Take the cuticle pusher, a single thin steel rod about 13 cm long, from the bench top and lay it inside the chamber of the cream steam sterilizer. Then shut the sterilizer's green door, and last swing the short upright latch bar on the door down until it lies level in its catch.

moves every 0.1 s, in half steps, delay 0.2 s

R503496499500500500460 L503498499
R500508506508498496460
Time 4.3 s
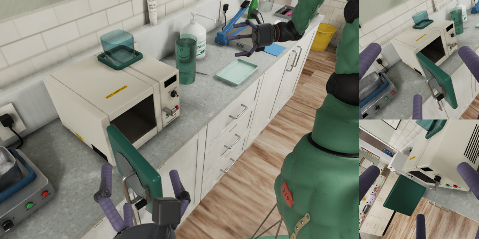C543 R545608473402507482485536592102e608527444 L482583306478507597596486523102e570535257

R497524520520494492460
R495538532532490488500 L503496499
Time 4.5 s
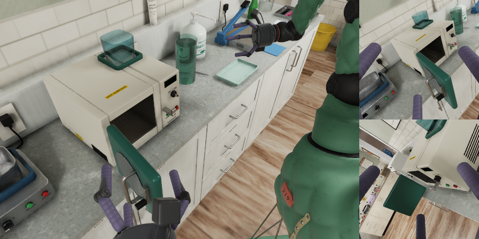C543 R545608473402507482485536592102e608527444 L482583306478507597596486523102e570535257

R492544540537486486460
R492544540539486486460
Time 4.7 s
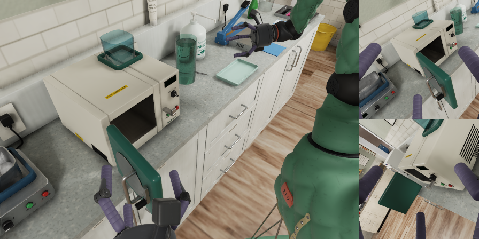C543 R545611475403511480484530594090e608527445 L482583306478507597596486523102e570535257

R495544538537488486465
R495542537538488484500
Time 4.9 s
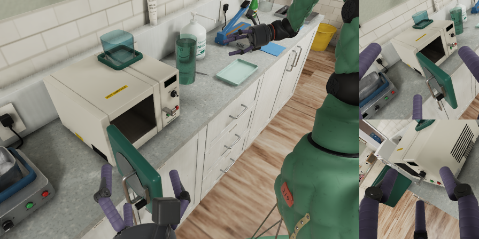C543 R544616479404518477481520596062e608529447 L482583306478507597596486523102e570535257

R494542536538488484500
R494540536540488484500
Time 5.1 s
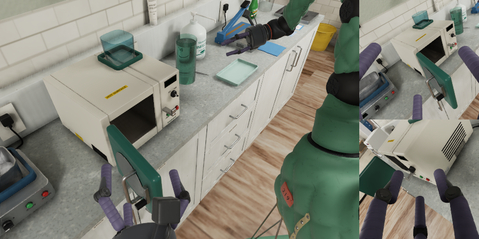C543 R543620483406525476478510597038e607531449 L482583306478507597596486523102e571535257

R494540536540488484500
R495538537540488484500
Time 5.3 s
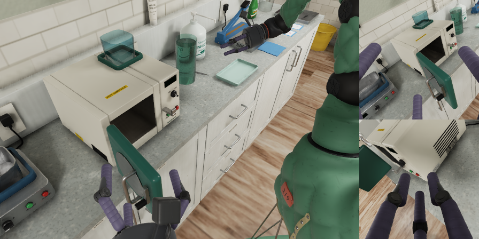C543 R542624486409532476474499597027e606532451 L482583306478507597596486523102e571535257

R496538535539488486500
R496538535539488486500
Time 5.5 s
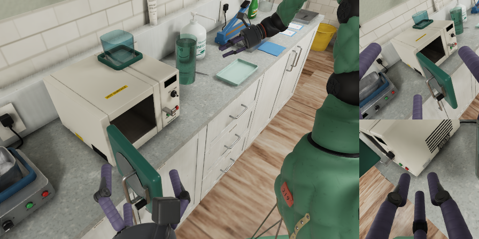C543 R542628489411539476470489595027e605533452 L482583306478507597596486523102e571535257

R494538534537488486500
R494538534538488484500
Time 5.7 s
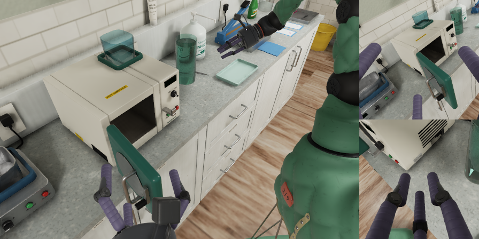C543 R541632493414546478465479591027e605534453 L482583306478507597596486523102e571535257

R494538534540488484500
R496538535540488484500
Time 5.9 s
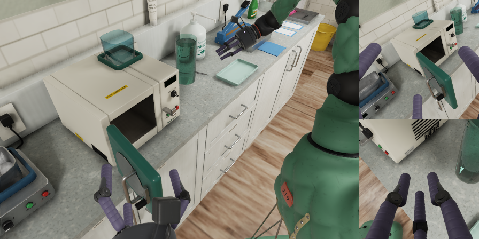C543 R540635496417552480461471587027e604535454 L482583306478507597596486523102e571535257

R495538537540488484500
R495538537538488484500
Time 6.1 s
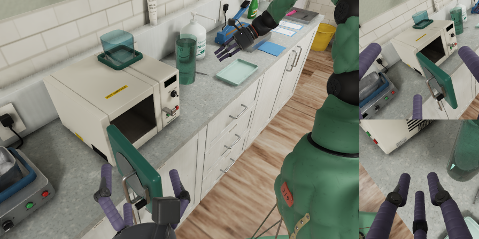C543 R540639499420558484456462581027e603536455 L482583306478507597596486523102e571535257

R495538537540488484500
R494538536539488486500
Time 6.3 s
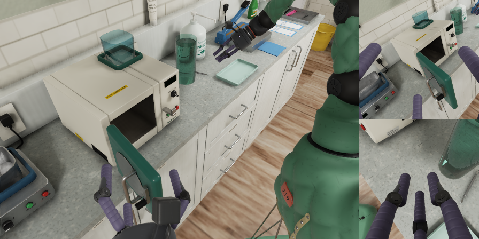C543 R539643503424564488450455574027e602537455 L482583306478507597596486523102e571535257

R494538536539488486500
R495538538538488484500
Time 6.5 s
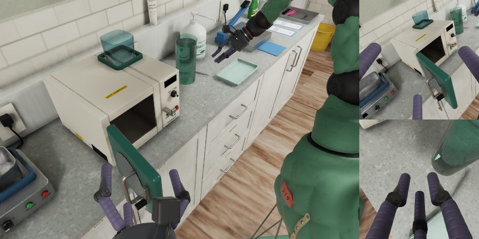C543 R539647506427568493445449567027e600538456 L482583306478507597596486523102e571535257

R495538538538488484500
R495540538540488484500
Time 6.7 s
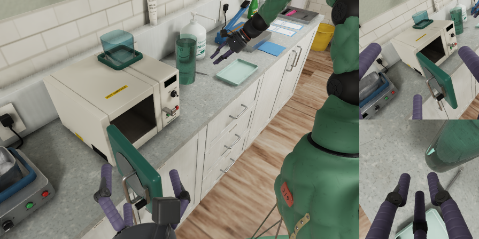C543 R538651510431572498441444558027e599540457 L482583306478507597596486523102e571535257

R494542540539488486500
R494542540539488486500
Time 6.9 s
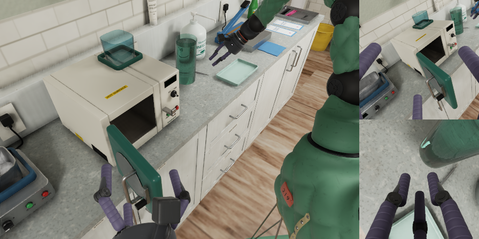C543 R537654513434575504435441549027e598541457 L482583306478507597596486523102e571535257

R494542540537488486500
R497530533530490487500
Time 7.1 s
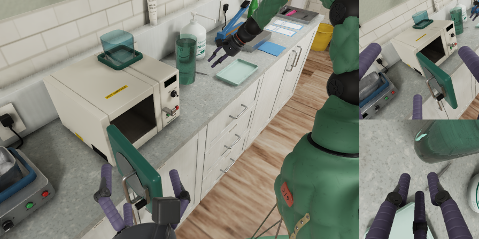C543 R536659517437577510431439539027e596543458 L482583306478507597596486523102e571535257

hold
R501502504
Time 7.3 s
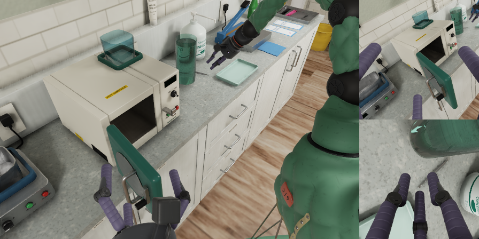C543 R536663521440579517427438529027e595546459 L482583306478507597596486523102e571535257

R503496499
hold
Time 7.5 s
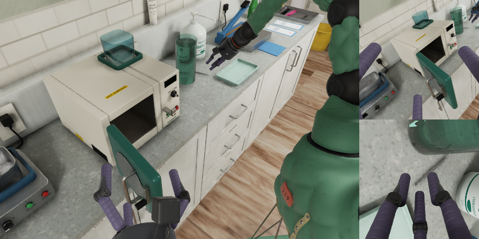C543 R535664522442579519425439525027e594548460 L482583306478507597596486523102e571535257

hold
hold
hold
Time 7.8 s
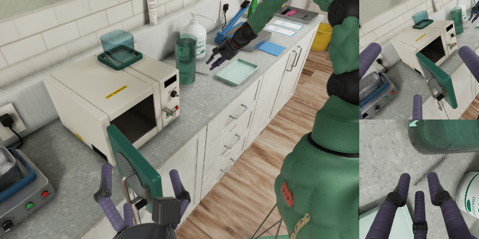C543 R535664522442579519425439525027e594548460 L482583306478507597596486523102e571535257

R503492499
hold
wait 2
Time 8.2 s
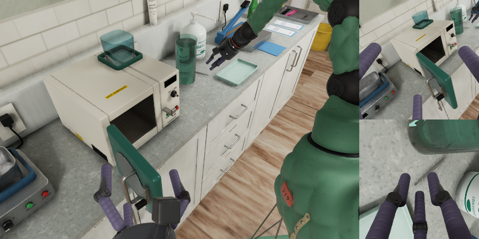C543 R535664522442579519425439525027e594548460 L482583306478507597596486523102e571535257

R493512514
R481528529
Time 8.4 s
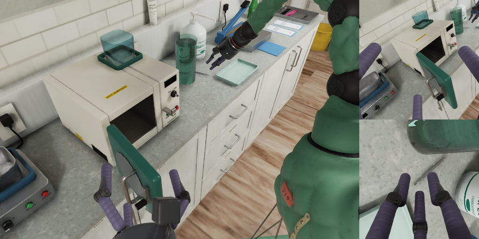C543 R535664522442579519425439525027e594548460 L482583306478507597596486523102e571535257

R472542543
R470546549
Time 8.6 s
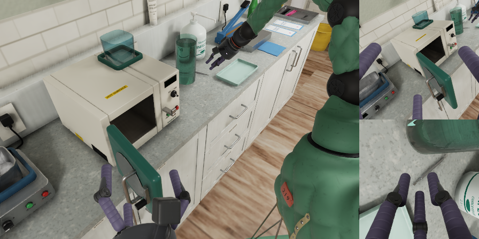C543 R535665524442579520425439525027e594548460 L482583306478507597596486523102e571535257

R471546551502502501500
R472546548
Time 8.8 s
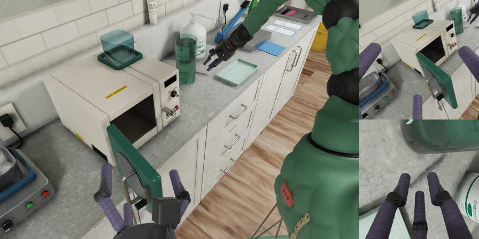C543 R532669528442579519425439526027e592553464 L482583306478507597596486523102e571535257

R476542538
R484540528
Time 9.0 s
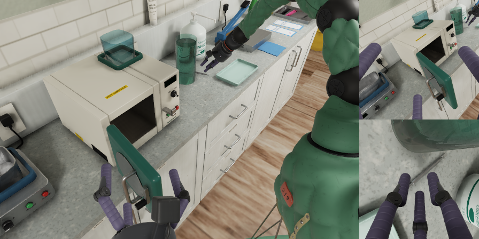C543 R529674533442579519425439526027e590559467 L482583306478507597596486523102e571535257

R490536516
R498532506501500503472
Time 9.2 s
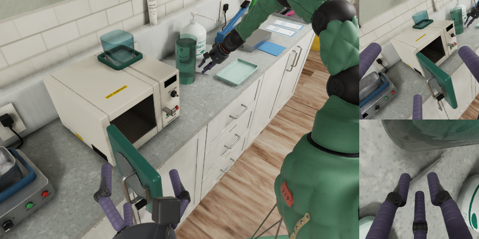C543 R527678536442579520425439526027e588564470 L482583306478507597596486523102e571535257

R500522500
R503512499
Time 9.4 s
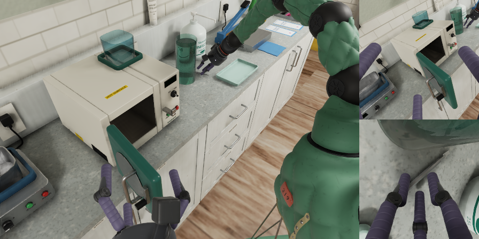C543 R526682538442579520425439526027e587569471 L482583306478507597596486523102e571535257

R503510499
R503506499
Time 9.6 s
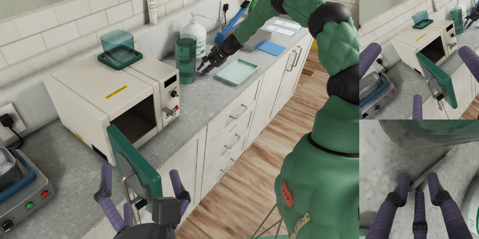C543 R526683538441578520426438525027e587571472 L482583306478507597596486523102e571535257

R506484494
R514460486
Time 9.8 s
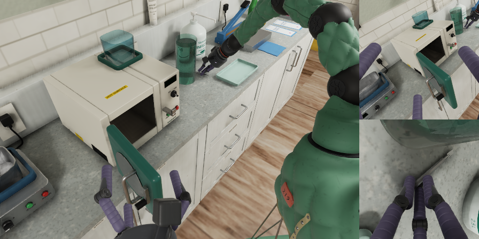C543 R526684538441578520426438525010e587571472 L482583306478507597596486523102e571535257

R519440483
R521436482
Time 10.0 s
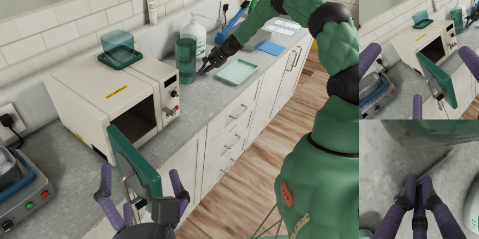C543 R526683537441578520426438526010e587571472 L482583306478507597596486523102e571535257

R515458486
R509478493
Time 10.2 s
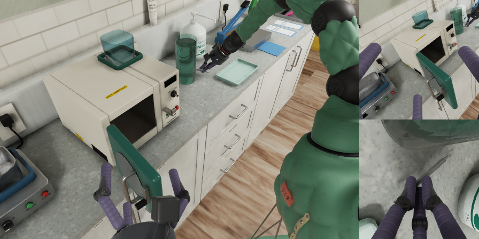C543 R528678536441578520426438525010e588566470 L482583306478507597596486523102e571535257

hold
hold
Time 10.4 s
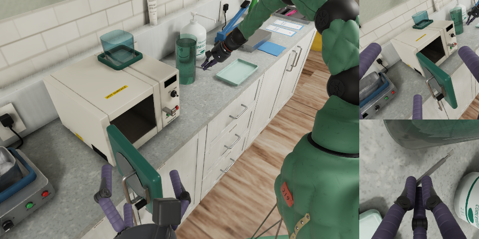C543 R529674535441578520426438525010e589562469 L482583306478507597596486523102e571535257

hold
hold
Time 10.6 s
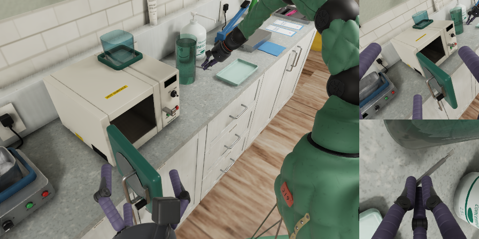C543 R529674535441578520426438525010e590562468 L482583306478507597596486523102e571535257

hold
hold
hold
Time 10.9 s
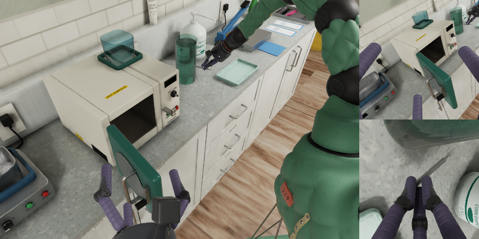C543 R529674535441578520426438525010e590562468 L482583306478507597596486523102e571535257

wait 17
R522492485497508497500
R546486467494516492500
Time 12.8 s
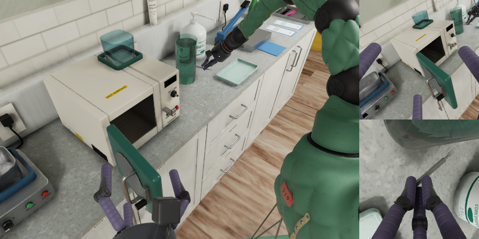C543 R529674535441578520426438525010e590562468 L482583306478507597596486523102e571535257

R571478444489528488500
R586474426488532485500
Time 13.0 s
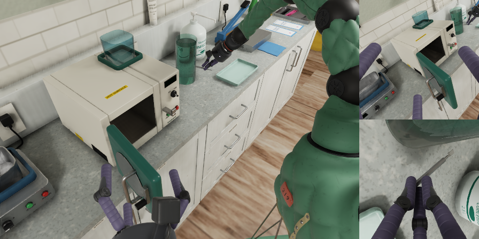C543 R531674534443579521426439528010e590561468 L482583306478507597596486523102e571535257

R590474409487536483500
R583474398489534483500
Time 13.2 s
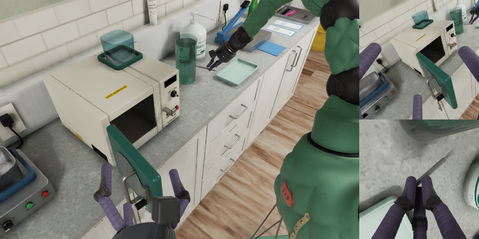C543 R537672529448582523427443536010e592556465 L482583306478507597596486523102e571535257

R566476386489532483500
R548478377491526484500
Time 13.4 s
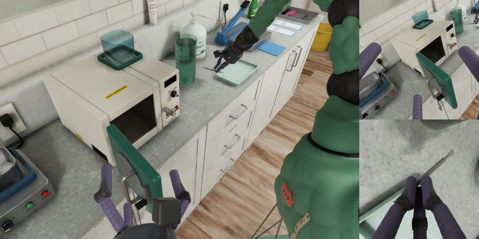C543 R545670521454585526428448546010e594549460 L482583306478507597596486523102e571535257

R525480371492520487500
R503484367493516489500
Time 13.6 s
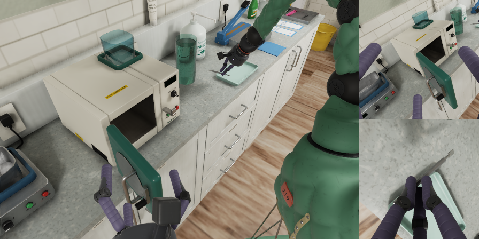C543 R551668511461588527431452555010e596542454 L482583306478507597596486523102e571535257

R479488369496510492500
R463492372498506493500
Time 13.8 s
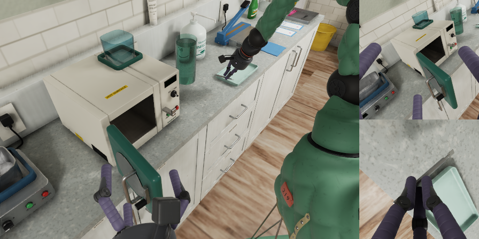C543 R553666500466590528433456560010e597537447 L482583306478507597596486523102e571535257

R448494378499500496500
R440496383501498498500
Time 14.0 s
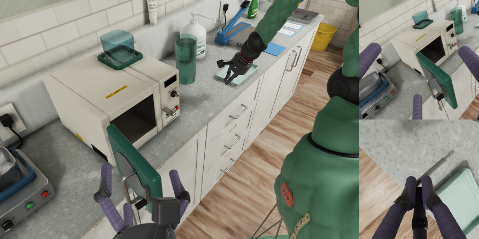C543 R550665488469591528434459562010e598535440 L482583306478507597596486523102e570535257

R435496385504496501500
R431496389506494502500e502524446
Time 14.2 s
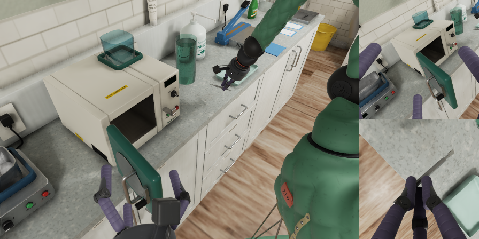C543 R545665477471591528433460562010e598534433 L482583306478507597596486523102e571535257

R429496388507492505500e503526450
R429496388507492505500e498530457
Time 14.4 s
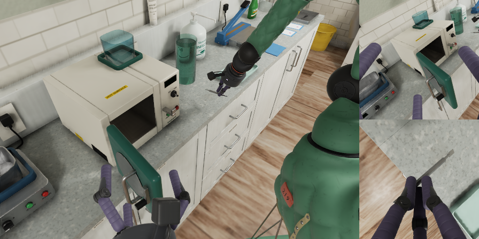C543 R539665467471591529432459561010e598535428 L482583306478507597596486523102e571535257

R431496389508492507500
R431496389508490507500
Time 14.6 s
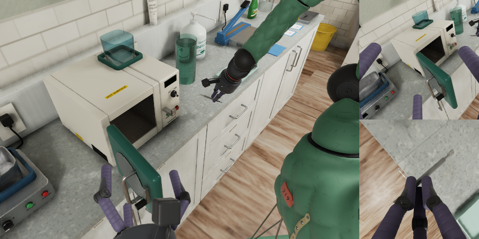C543 R533665457469590531431457558010e599537424 L482583306478507597596486523102e571535257

R431496389509490510500
R429496388509490510500e466524477
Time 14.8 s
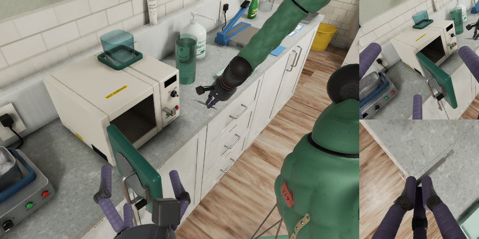C543 R526665447467589533431454556010e598540420 L482583306478507597596486523102e571535257

R429496390511492512500e448522479
R429496390512492515500e440520477
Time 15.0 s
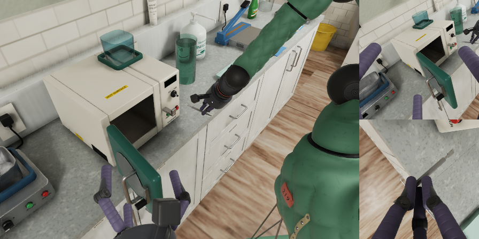C543 R520665438464587534430451552010e597543417 L482583306478507597596486523102e571535258

R429496390511494517500e432524470
R429494390512494519500e424522462
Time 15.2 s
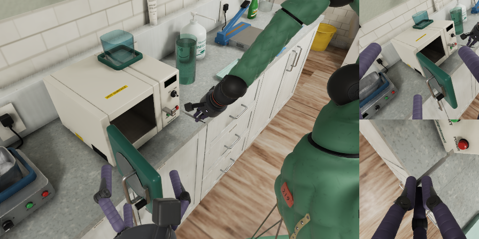C543 R513665428461584537431447549010e593545415 L482583306478507597596486523102e571535257

R426494391512496521500e421524455
R424496399510500525500e419530448
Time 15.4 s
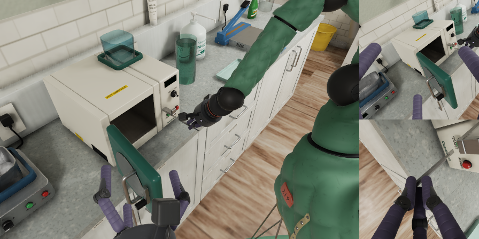C543 R507665418456581539433442545010e587546413 L482583306478507597596486523102e571535257

R412500418508508526500e414542444
R403502444508512526500e414548448
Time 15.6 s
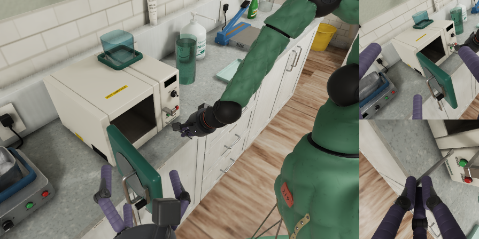C543 R500664408451576542436436542009e580548409 L482583306478507597596486523102e571535258

R400506483504512518500e425550467
R403510516502506511500
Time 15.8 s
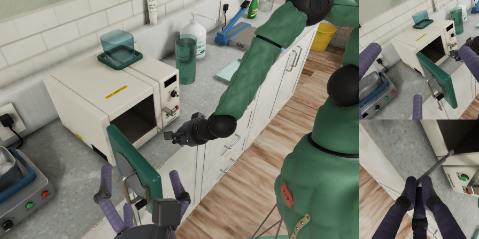C543 R492664401446571545443430542009e573551404 L482583306478507597596486523102e571535257

R418510539
R437508546
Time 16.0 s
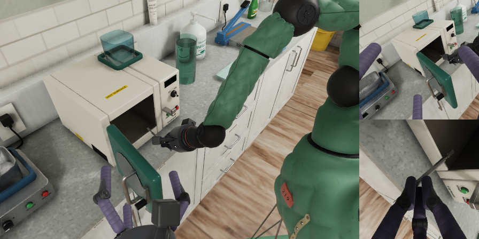C543 R480666400444567549449426543009e563558400 L482583306478507597596486523102e571535257

R462504535
hold
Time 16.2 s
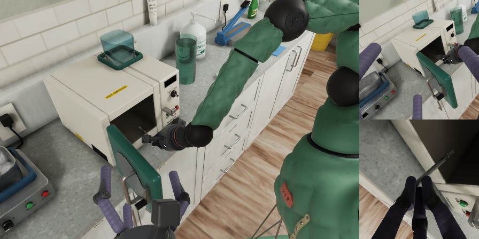C543 R475667402444567549449425543009e561559400 L482583306478507597596486523102e571535257

hold
hold
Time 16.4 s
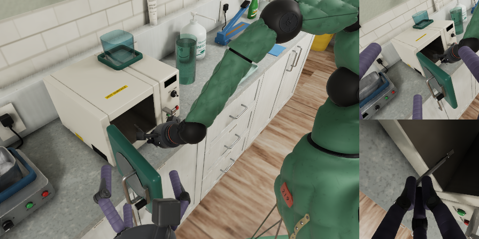C543 R472667405443567548449425543009e559561402 L482583306478507597596486523102e571535257

hold
hold
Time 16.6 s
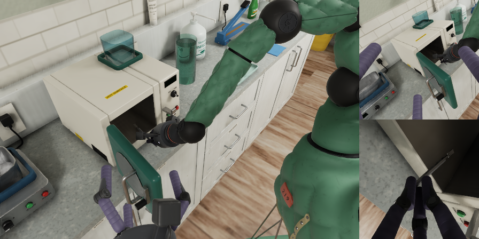C543 R472667406443567548449425543009e559561402 L482583306478507597596486523102e571535257

R503498503
R502498505
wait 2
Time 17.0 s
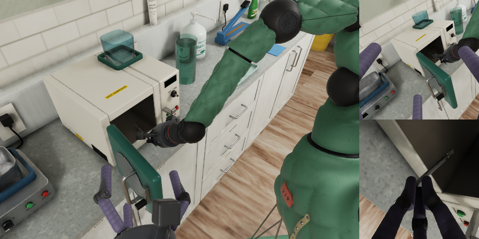C543 R472667406443567548449425543009e559561402 L482583306478507597596486523102e571535257

R502498501
hold
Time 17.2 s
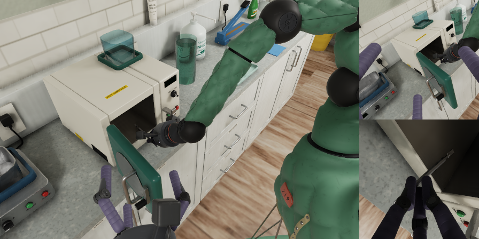C543 R472667406443567548449425543009e559561402 L482583306478507597596486523102e571535257

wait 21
R483498519
R461498537498502499500
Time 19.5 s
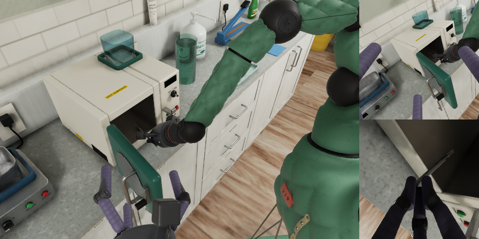C543 R472668406443567548449425543009e559561402 L482583306478507597596486523102e571535257

R443500554
R437500558497500497500
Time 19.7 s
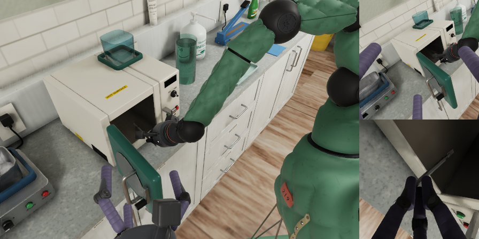C543 R470668408443567549449425543009e558561402 L482583306478507597596486523102e571535257

R436500560
R438500556
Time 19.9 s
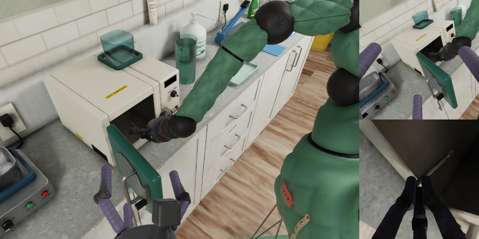C543 R464668412444567549449426544009e556563404 L482583306478507597596486523102e571535257

R449504548498500499500
R461506537496500499500
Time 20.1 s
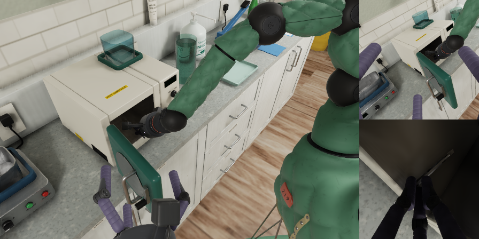C543 R458668418445568548448427544009e553564406 L482583306478507597596486523102e571535257

R474510527
R481510519498500499512
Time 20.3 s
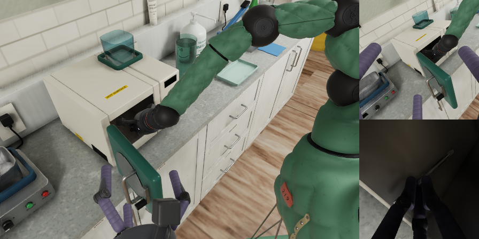C543 R453669423446569547448428545009e549567409 L482583306478507597596486523102e571535257

R490508509
hold
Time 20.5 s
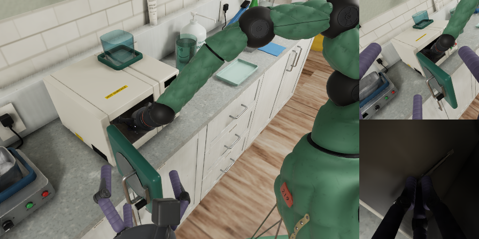C543 R451670424446570547447428546009e548568409 L482583306478507597596486523102e571535258

hold
hold
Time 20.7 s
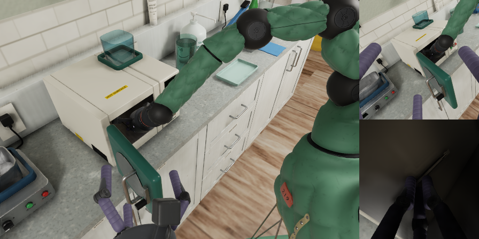C543 R450671425446570547447428546021e547569410 L482583306478507597596486523102e571535258

R502500501
hold
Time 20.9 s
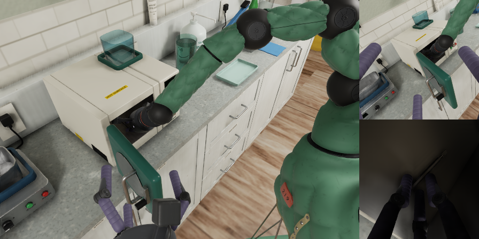C543 R450671425446570547447428546021e547569410 L482583306478507597596486523102e571535257

hold
R514490490 L498524512489506502486
R527480478 L494554523475510504500
R545476463 L490578533466514505500
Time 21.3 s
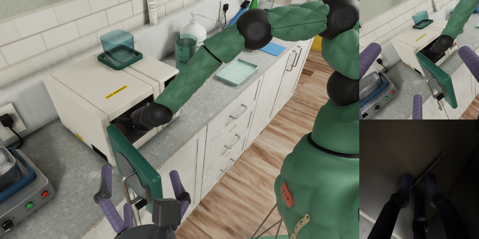C543 R450671425446570547447428546021e547569410 L482583306478507597596486523102e571535257

R560478451500500500500 L490586535462516506500
R578484436 L489590536457518506500
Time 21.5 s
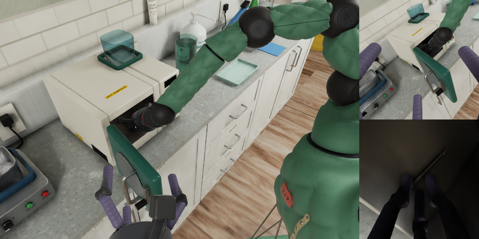C543 R453670423446570547447428546022e548568409 L481589308482515597597490520102e569536258

R589486428 L489592536457518506500
R599488429 L489590536457516506500
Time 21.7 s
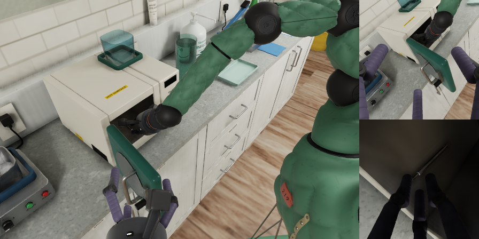C543 R458668418446570547447428546022e551564408 L480597311486526596599493516088e566538260

R607486438e552470478 L489590536457516506500
R615482458e563468489 L489588536457516506500
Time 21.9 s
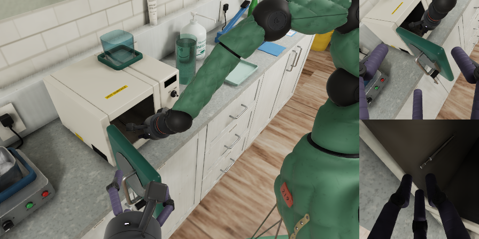C543 R466667411446570547447428546022e555561406 L478606314491538592599497511088e562540262

R621480477e570464499 L487588536457518508500
R622478497e575462510 L488588534457518508500
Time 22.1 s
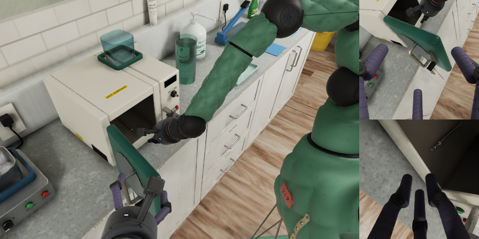C543 R476666406445570547447428546022e560558404 L477614318495550587600500506088e559541265

R622476509499500497500e577460517 L488588534457516506500
R622476522e583460523 L489588536459516507500
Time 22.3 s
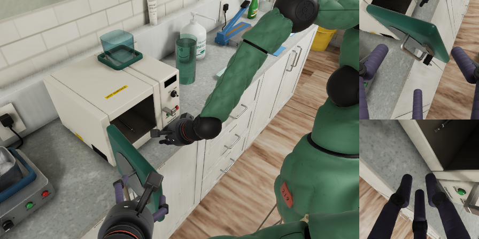C543 R486664404445570547447428546022e566555403 L476623321499560580600503500088e555543268

R620478532497500497540e585460528 L493584538461514507500
R617478548498502495540e587462531 L510568544470510506500
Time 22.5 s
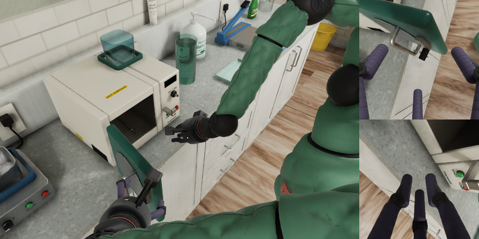C543 R497662405446570546447429546022e574551405 L475631324502570571600504494088e552545272

R611480559498502495540e590462532 L529546549479504505500
R604480571496502492540e591464530 L548524555490498505500
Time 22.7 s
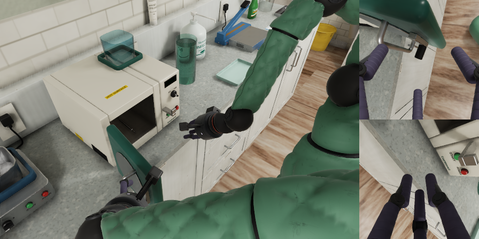C543 R508661408446571545446429546022e582547407 L474639327503578563599505489088e548548276

R599482580494502492535 L560512559496492505500
R592482588494502492500 L566504570500486506500
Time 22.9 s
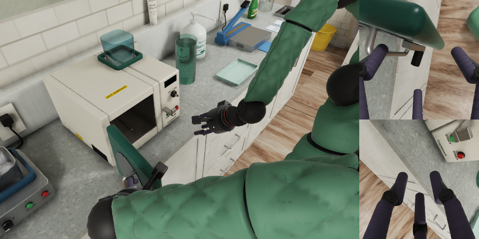C543 R517659413447572545445431547044e591544410 L477643332503581558599506487088e548547280

R586484592494500492500 L570504582502482507500
R583484595494500492500 L569500592503480510500
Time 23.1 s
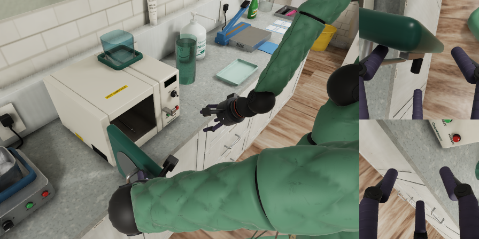C543 R526658420449574543444433549067e599540413 L482644337500582558599507490088e550544281

R582484593494502492500 L563500597503480510500
R573484581494502492500 L553500602503478510500
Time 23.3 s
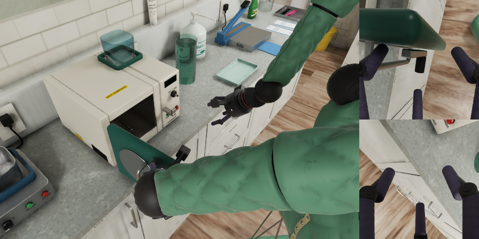C543 R533657428450576542442435550070e608537413 L488644345495581558599510496088e554541284

R559488566496502492500 L543500606500478511500
R538492541 L533498611500478511500
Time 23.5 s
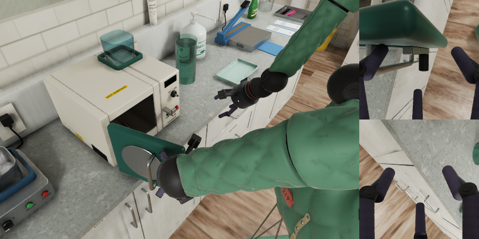C543 R540655437452578540441437551070e615535411 L493644354488581558599513502088e558538287

L523498614500478511500
L510498616500478511500
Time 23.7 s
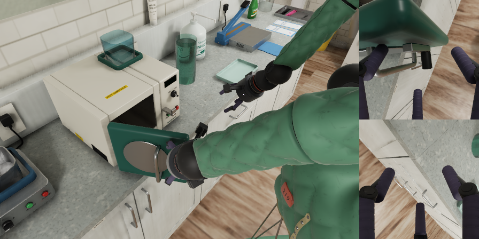C543 R545654442454580539440439552070e619533408 L497645364482580557598516510088e560536292

R502496501500500500500 L498498612500478511500
L491498597499482510500
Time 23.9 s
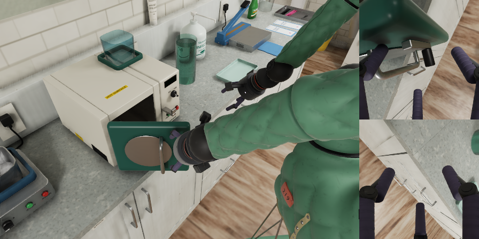C543 R546654443455580539440440552070e620532407 L499645374475580555597519516088e561535298

L486496576499486508500
L482494562500488506500
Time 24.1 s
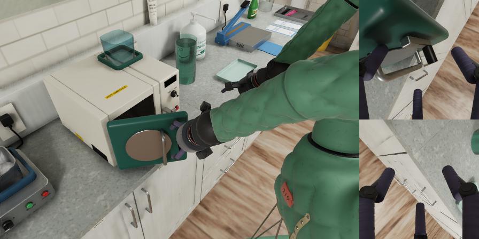C543 R546654444455580539439440552070e620532407 L498646384469579553595522523088e561535306

L481494555500488506500
L481494555500488506500
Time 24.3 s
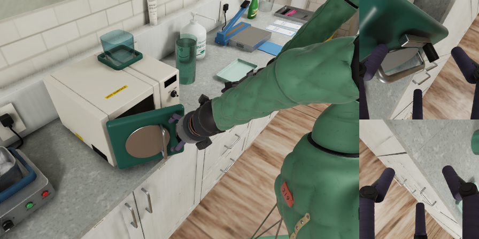C543 R546654444455580539439440552070e620532407 L497646391465579551593524527088e560535312

L479496554498488506500
L475496553498488506500
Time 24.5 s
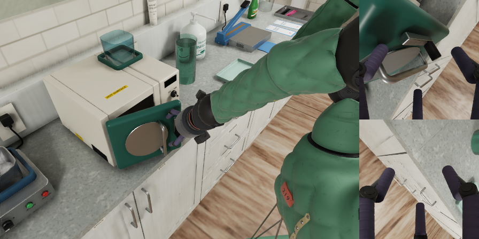C543 R546654444455580539439440552070e620532407 L495645395462578549592526530088e557535317

L471496551498488506500
L470496549498488506500
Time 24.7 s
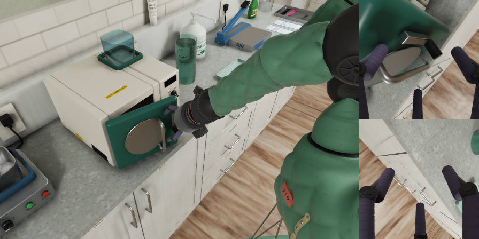C543 R546654444455580539439440552070e620532407 L493646400459578547590528533088e556535322

L473496539498490506500
L476496532
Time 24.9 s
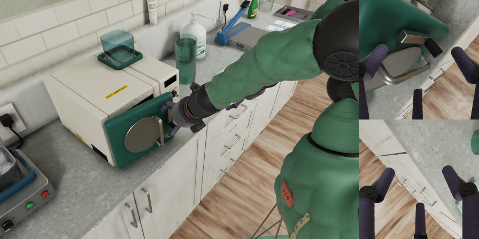C543 R546654444455580539439440552070e620532407 L490646405456577545588529537088e555536327

L479494524499496504500
L481494519499496502500
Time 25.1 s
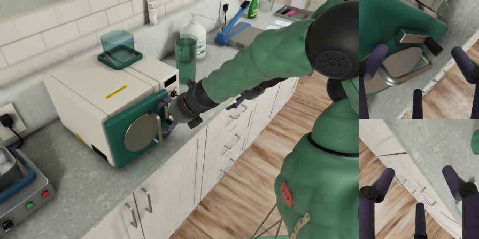C543 R546654444455580539439440552070e620532407 L488646409453577543587531539088e555538331

L490496511
hold
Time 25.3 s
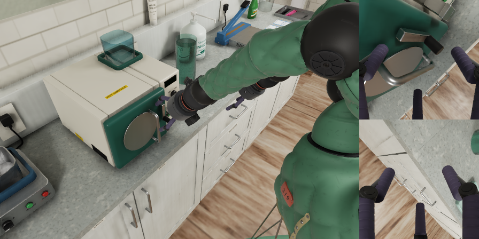C543 R546654444455580539439440552070e620532407 L486646411452577542586532540088e554540333

hold
hold
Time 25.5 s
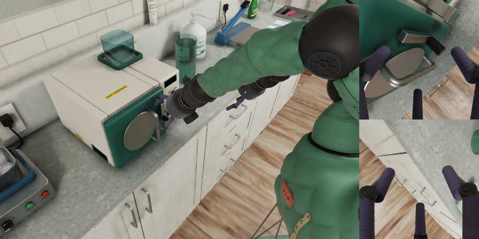C543 R546654444455580539439440552070e620532407 L485645412452577542586532541087e554541334

hold
hold
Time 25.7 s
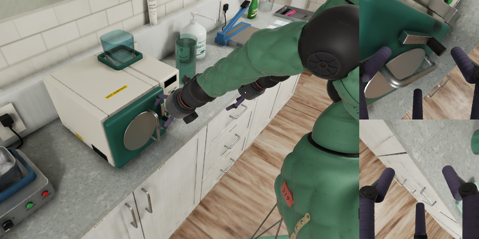C543 R546654444455580539439440552070e620532407 L484645412452577542586532541087e554541334

hold
R501496496
hold
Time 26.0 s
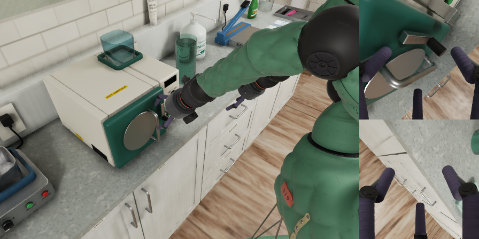C543 R546654444455580539439440552070e620532407 L484645412452577542586532541087e554541334

hold
hold
L509498493
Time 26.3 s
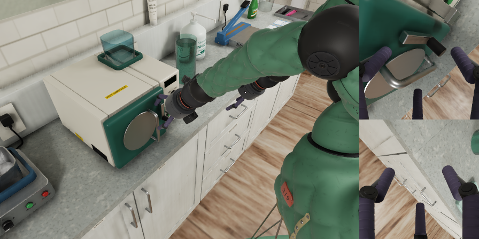C543 R546654444455580539440440552070e620532407 L484645412452577542586532541087e554541334

L515500488
R503496497 L515514488
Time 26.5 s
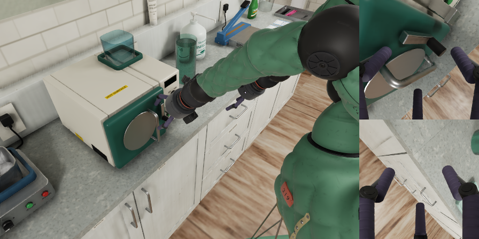C543 R546654443455580539439440552070e620532407 L484645412452577542586532541087e554541334

L510528495
L511532506
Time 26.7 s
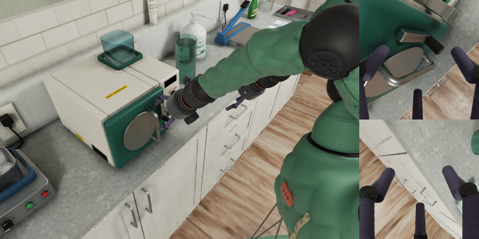C543 R546654444455580539439440552070e620532407 L486646411452577542586532541088e554540334

L517524519
L529512532
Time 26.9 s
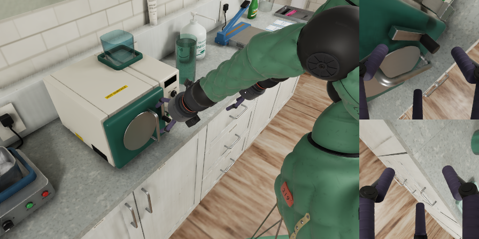C543 R546654443455580539439440552070e620532407 L486649411452577542586532541088e554541334

L539506539
L542510543
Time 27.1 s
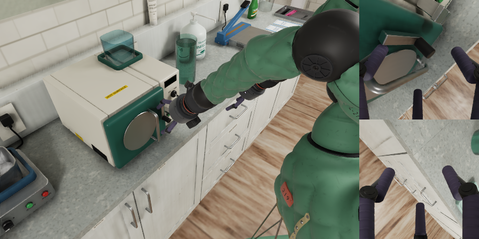C543 R546654443455580539439440552070e620532407 L487651413452577542586532541088e553543336

L540516542
L535526538
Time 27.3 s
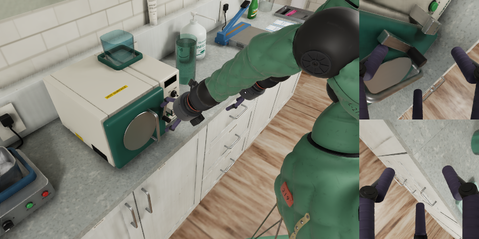C543 R546654443455580539439440552070e620532407 L491652417452577542586532541088e555543339

L529532532
L520534520
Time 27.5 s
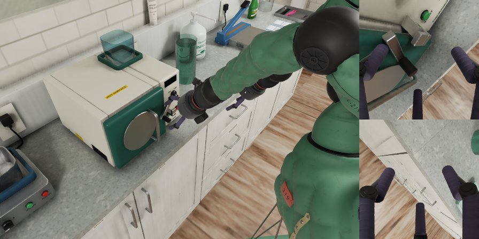C543 R546654443455580539439440552070e620532407 L494654421452577541586532541088e556544342

L512528513
L509524505
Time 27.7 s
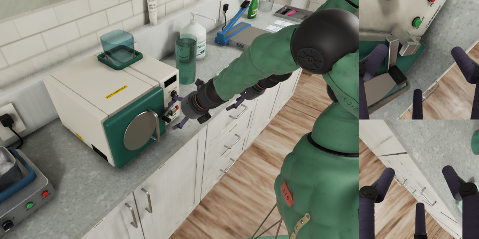C543 R546654443455580539439440552070e620532407 L496657424452577541586532541088e557546345

L506518502
hold
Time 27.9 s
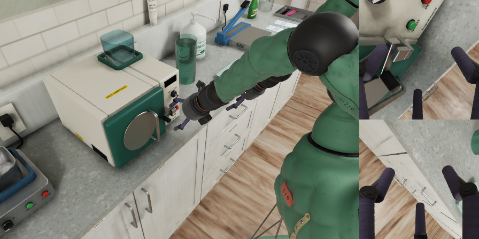C543 R546654443455580539439440552070e620532407 L497660425452577541586532541088e557548347

hold
hold
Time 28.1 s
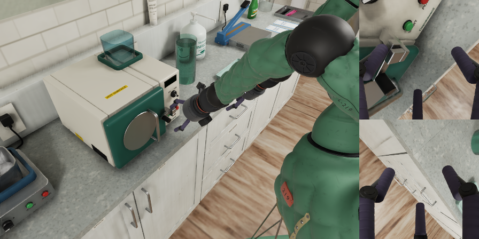C543 R546654443455580539439440552070e620532407 L497661425451577542586532541089e556550348

L512488489
L520472480
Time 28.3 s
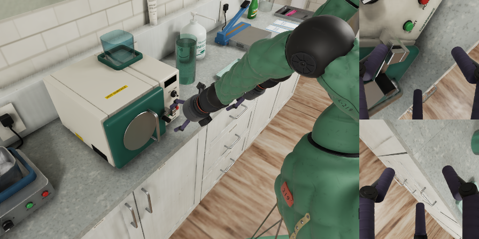C543 R546654443455580539439440552070e620532407 L497661425451577542585532541089e556550348

L528458463
L531450449
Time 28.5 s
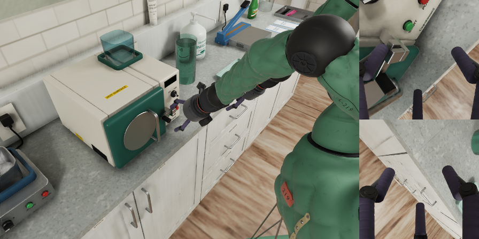C543 R546654443455580539439440552070e620532407 L498661425451577542586532541088e557549348

L526444433
L523446417
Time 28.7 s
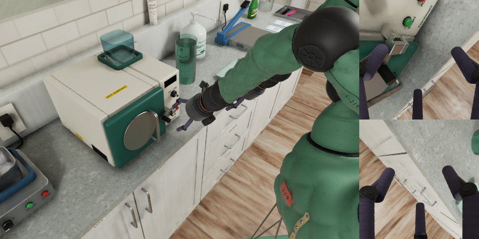C543 R546654444455580539439440552070e620532407 L501657422452577542586532540088e558546346

L521446410
L521448410
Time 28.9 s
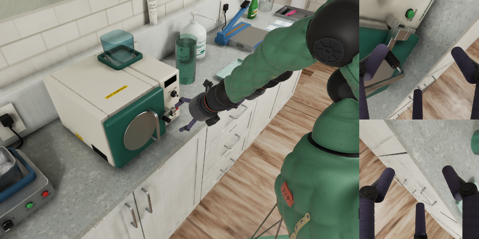C543 R546654443454580539440440552070e620532407 L503652416452577542586532541088e560540341

L520454420
L516464436
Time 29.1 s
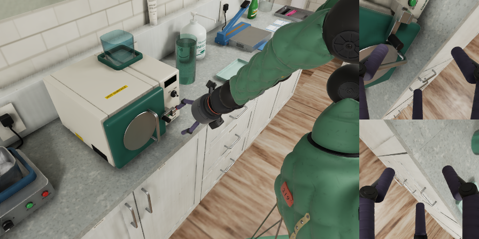C543 R546654443455580539439440552070e620532407 L504648408452577542586532541088e562535335

L510478459
hold
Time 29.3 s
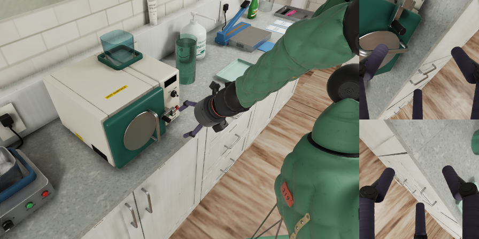C543 R546654443455580539439440552070e620532407 L506644401452577542586532541088e564530328

hold
hold
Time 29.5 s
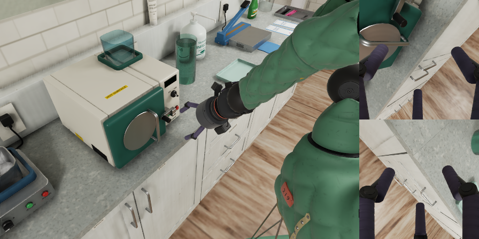C543 R546654443455580539439440552070e620532407 L507642398452577542586532541088e565528324

hold
hold
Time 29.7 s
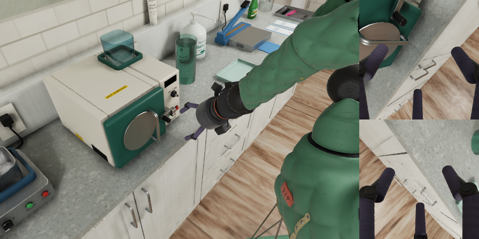C543 R546654443455580539439440552070e620532407 L507642398452577542586532541088e565528324

hold
L503494497
L504492495
hold
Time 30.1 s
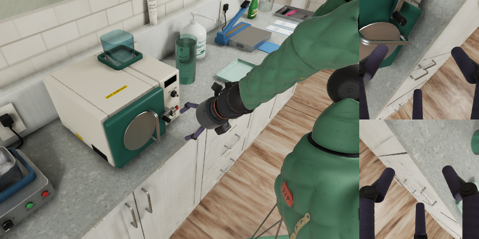C543 R546654443455580539439440552070e620532407 L507642397452577542586532541088e565528324

hold
hold
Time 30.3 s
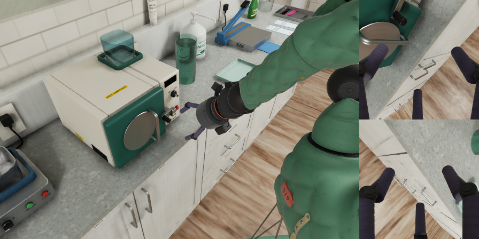C543 R546654443455580539439440552070e620532407 L507642397452577542586532541088e565527324

hold
hold
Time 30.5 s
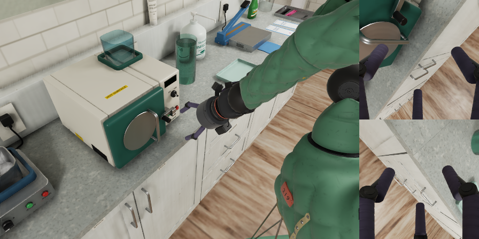C543 R546654443455580539439440552070e620532407 L507641397452577542586532541088e565527323

hold
hold
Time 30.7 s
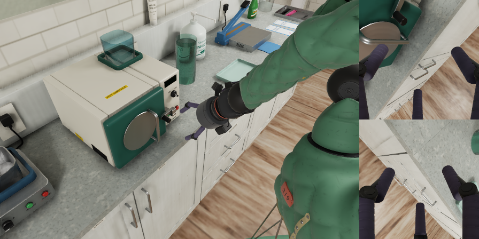C543 R546654443455580539439440552070e620532407 L507642397452577542586532541088e565527323

hold
hold
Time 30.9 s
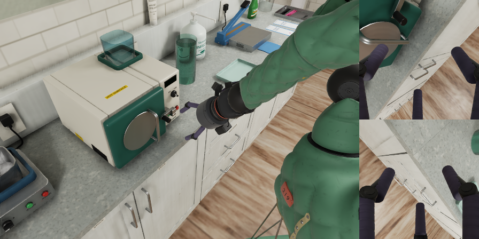C543 R546654443455580539439440552070e620532407 L507642397452577542586532541088e565527323

hold
hold
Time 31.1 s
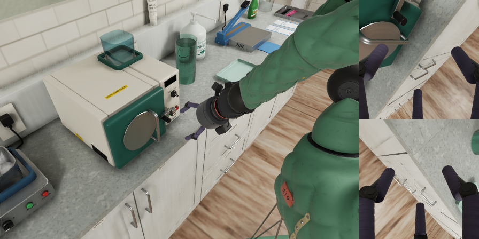C543 R546654443455580539439440552070e620532407 L507642397452577542586532541088e565527323

done
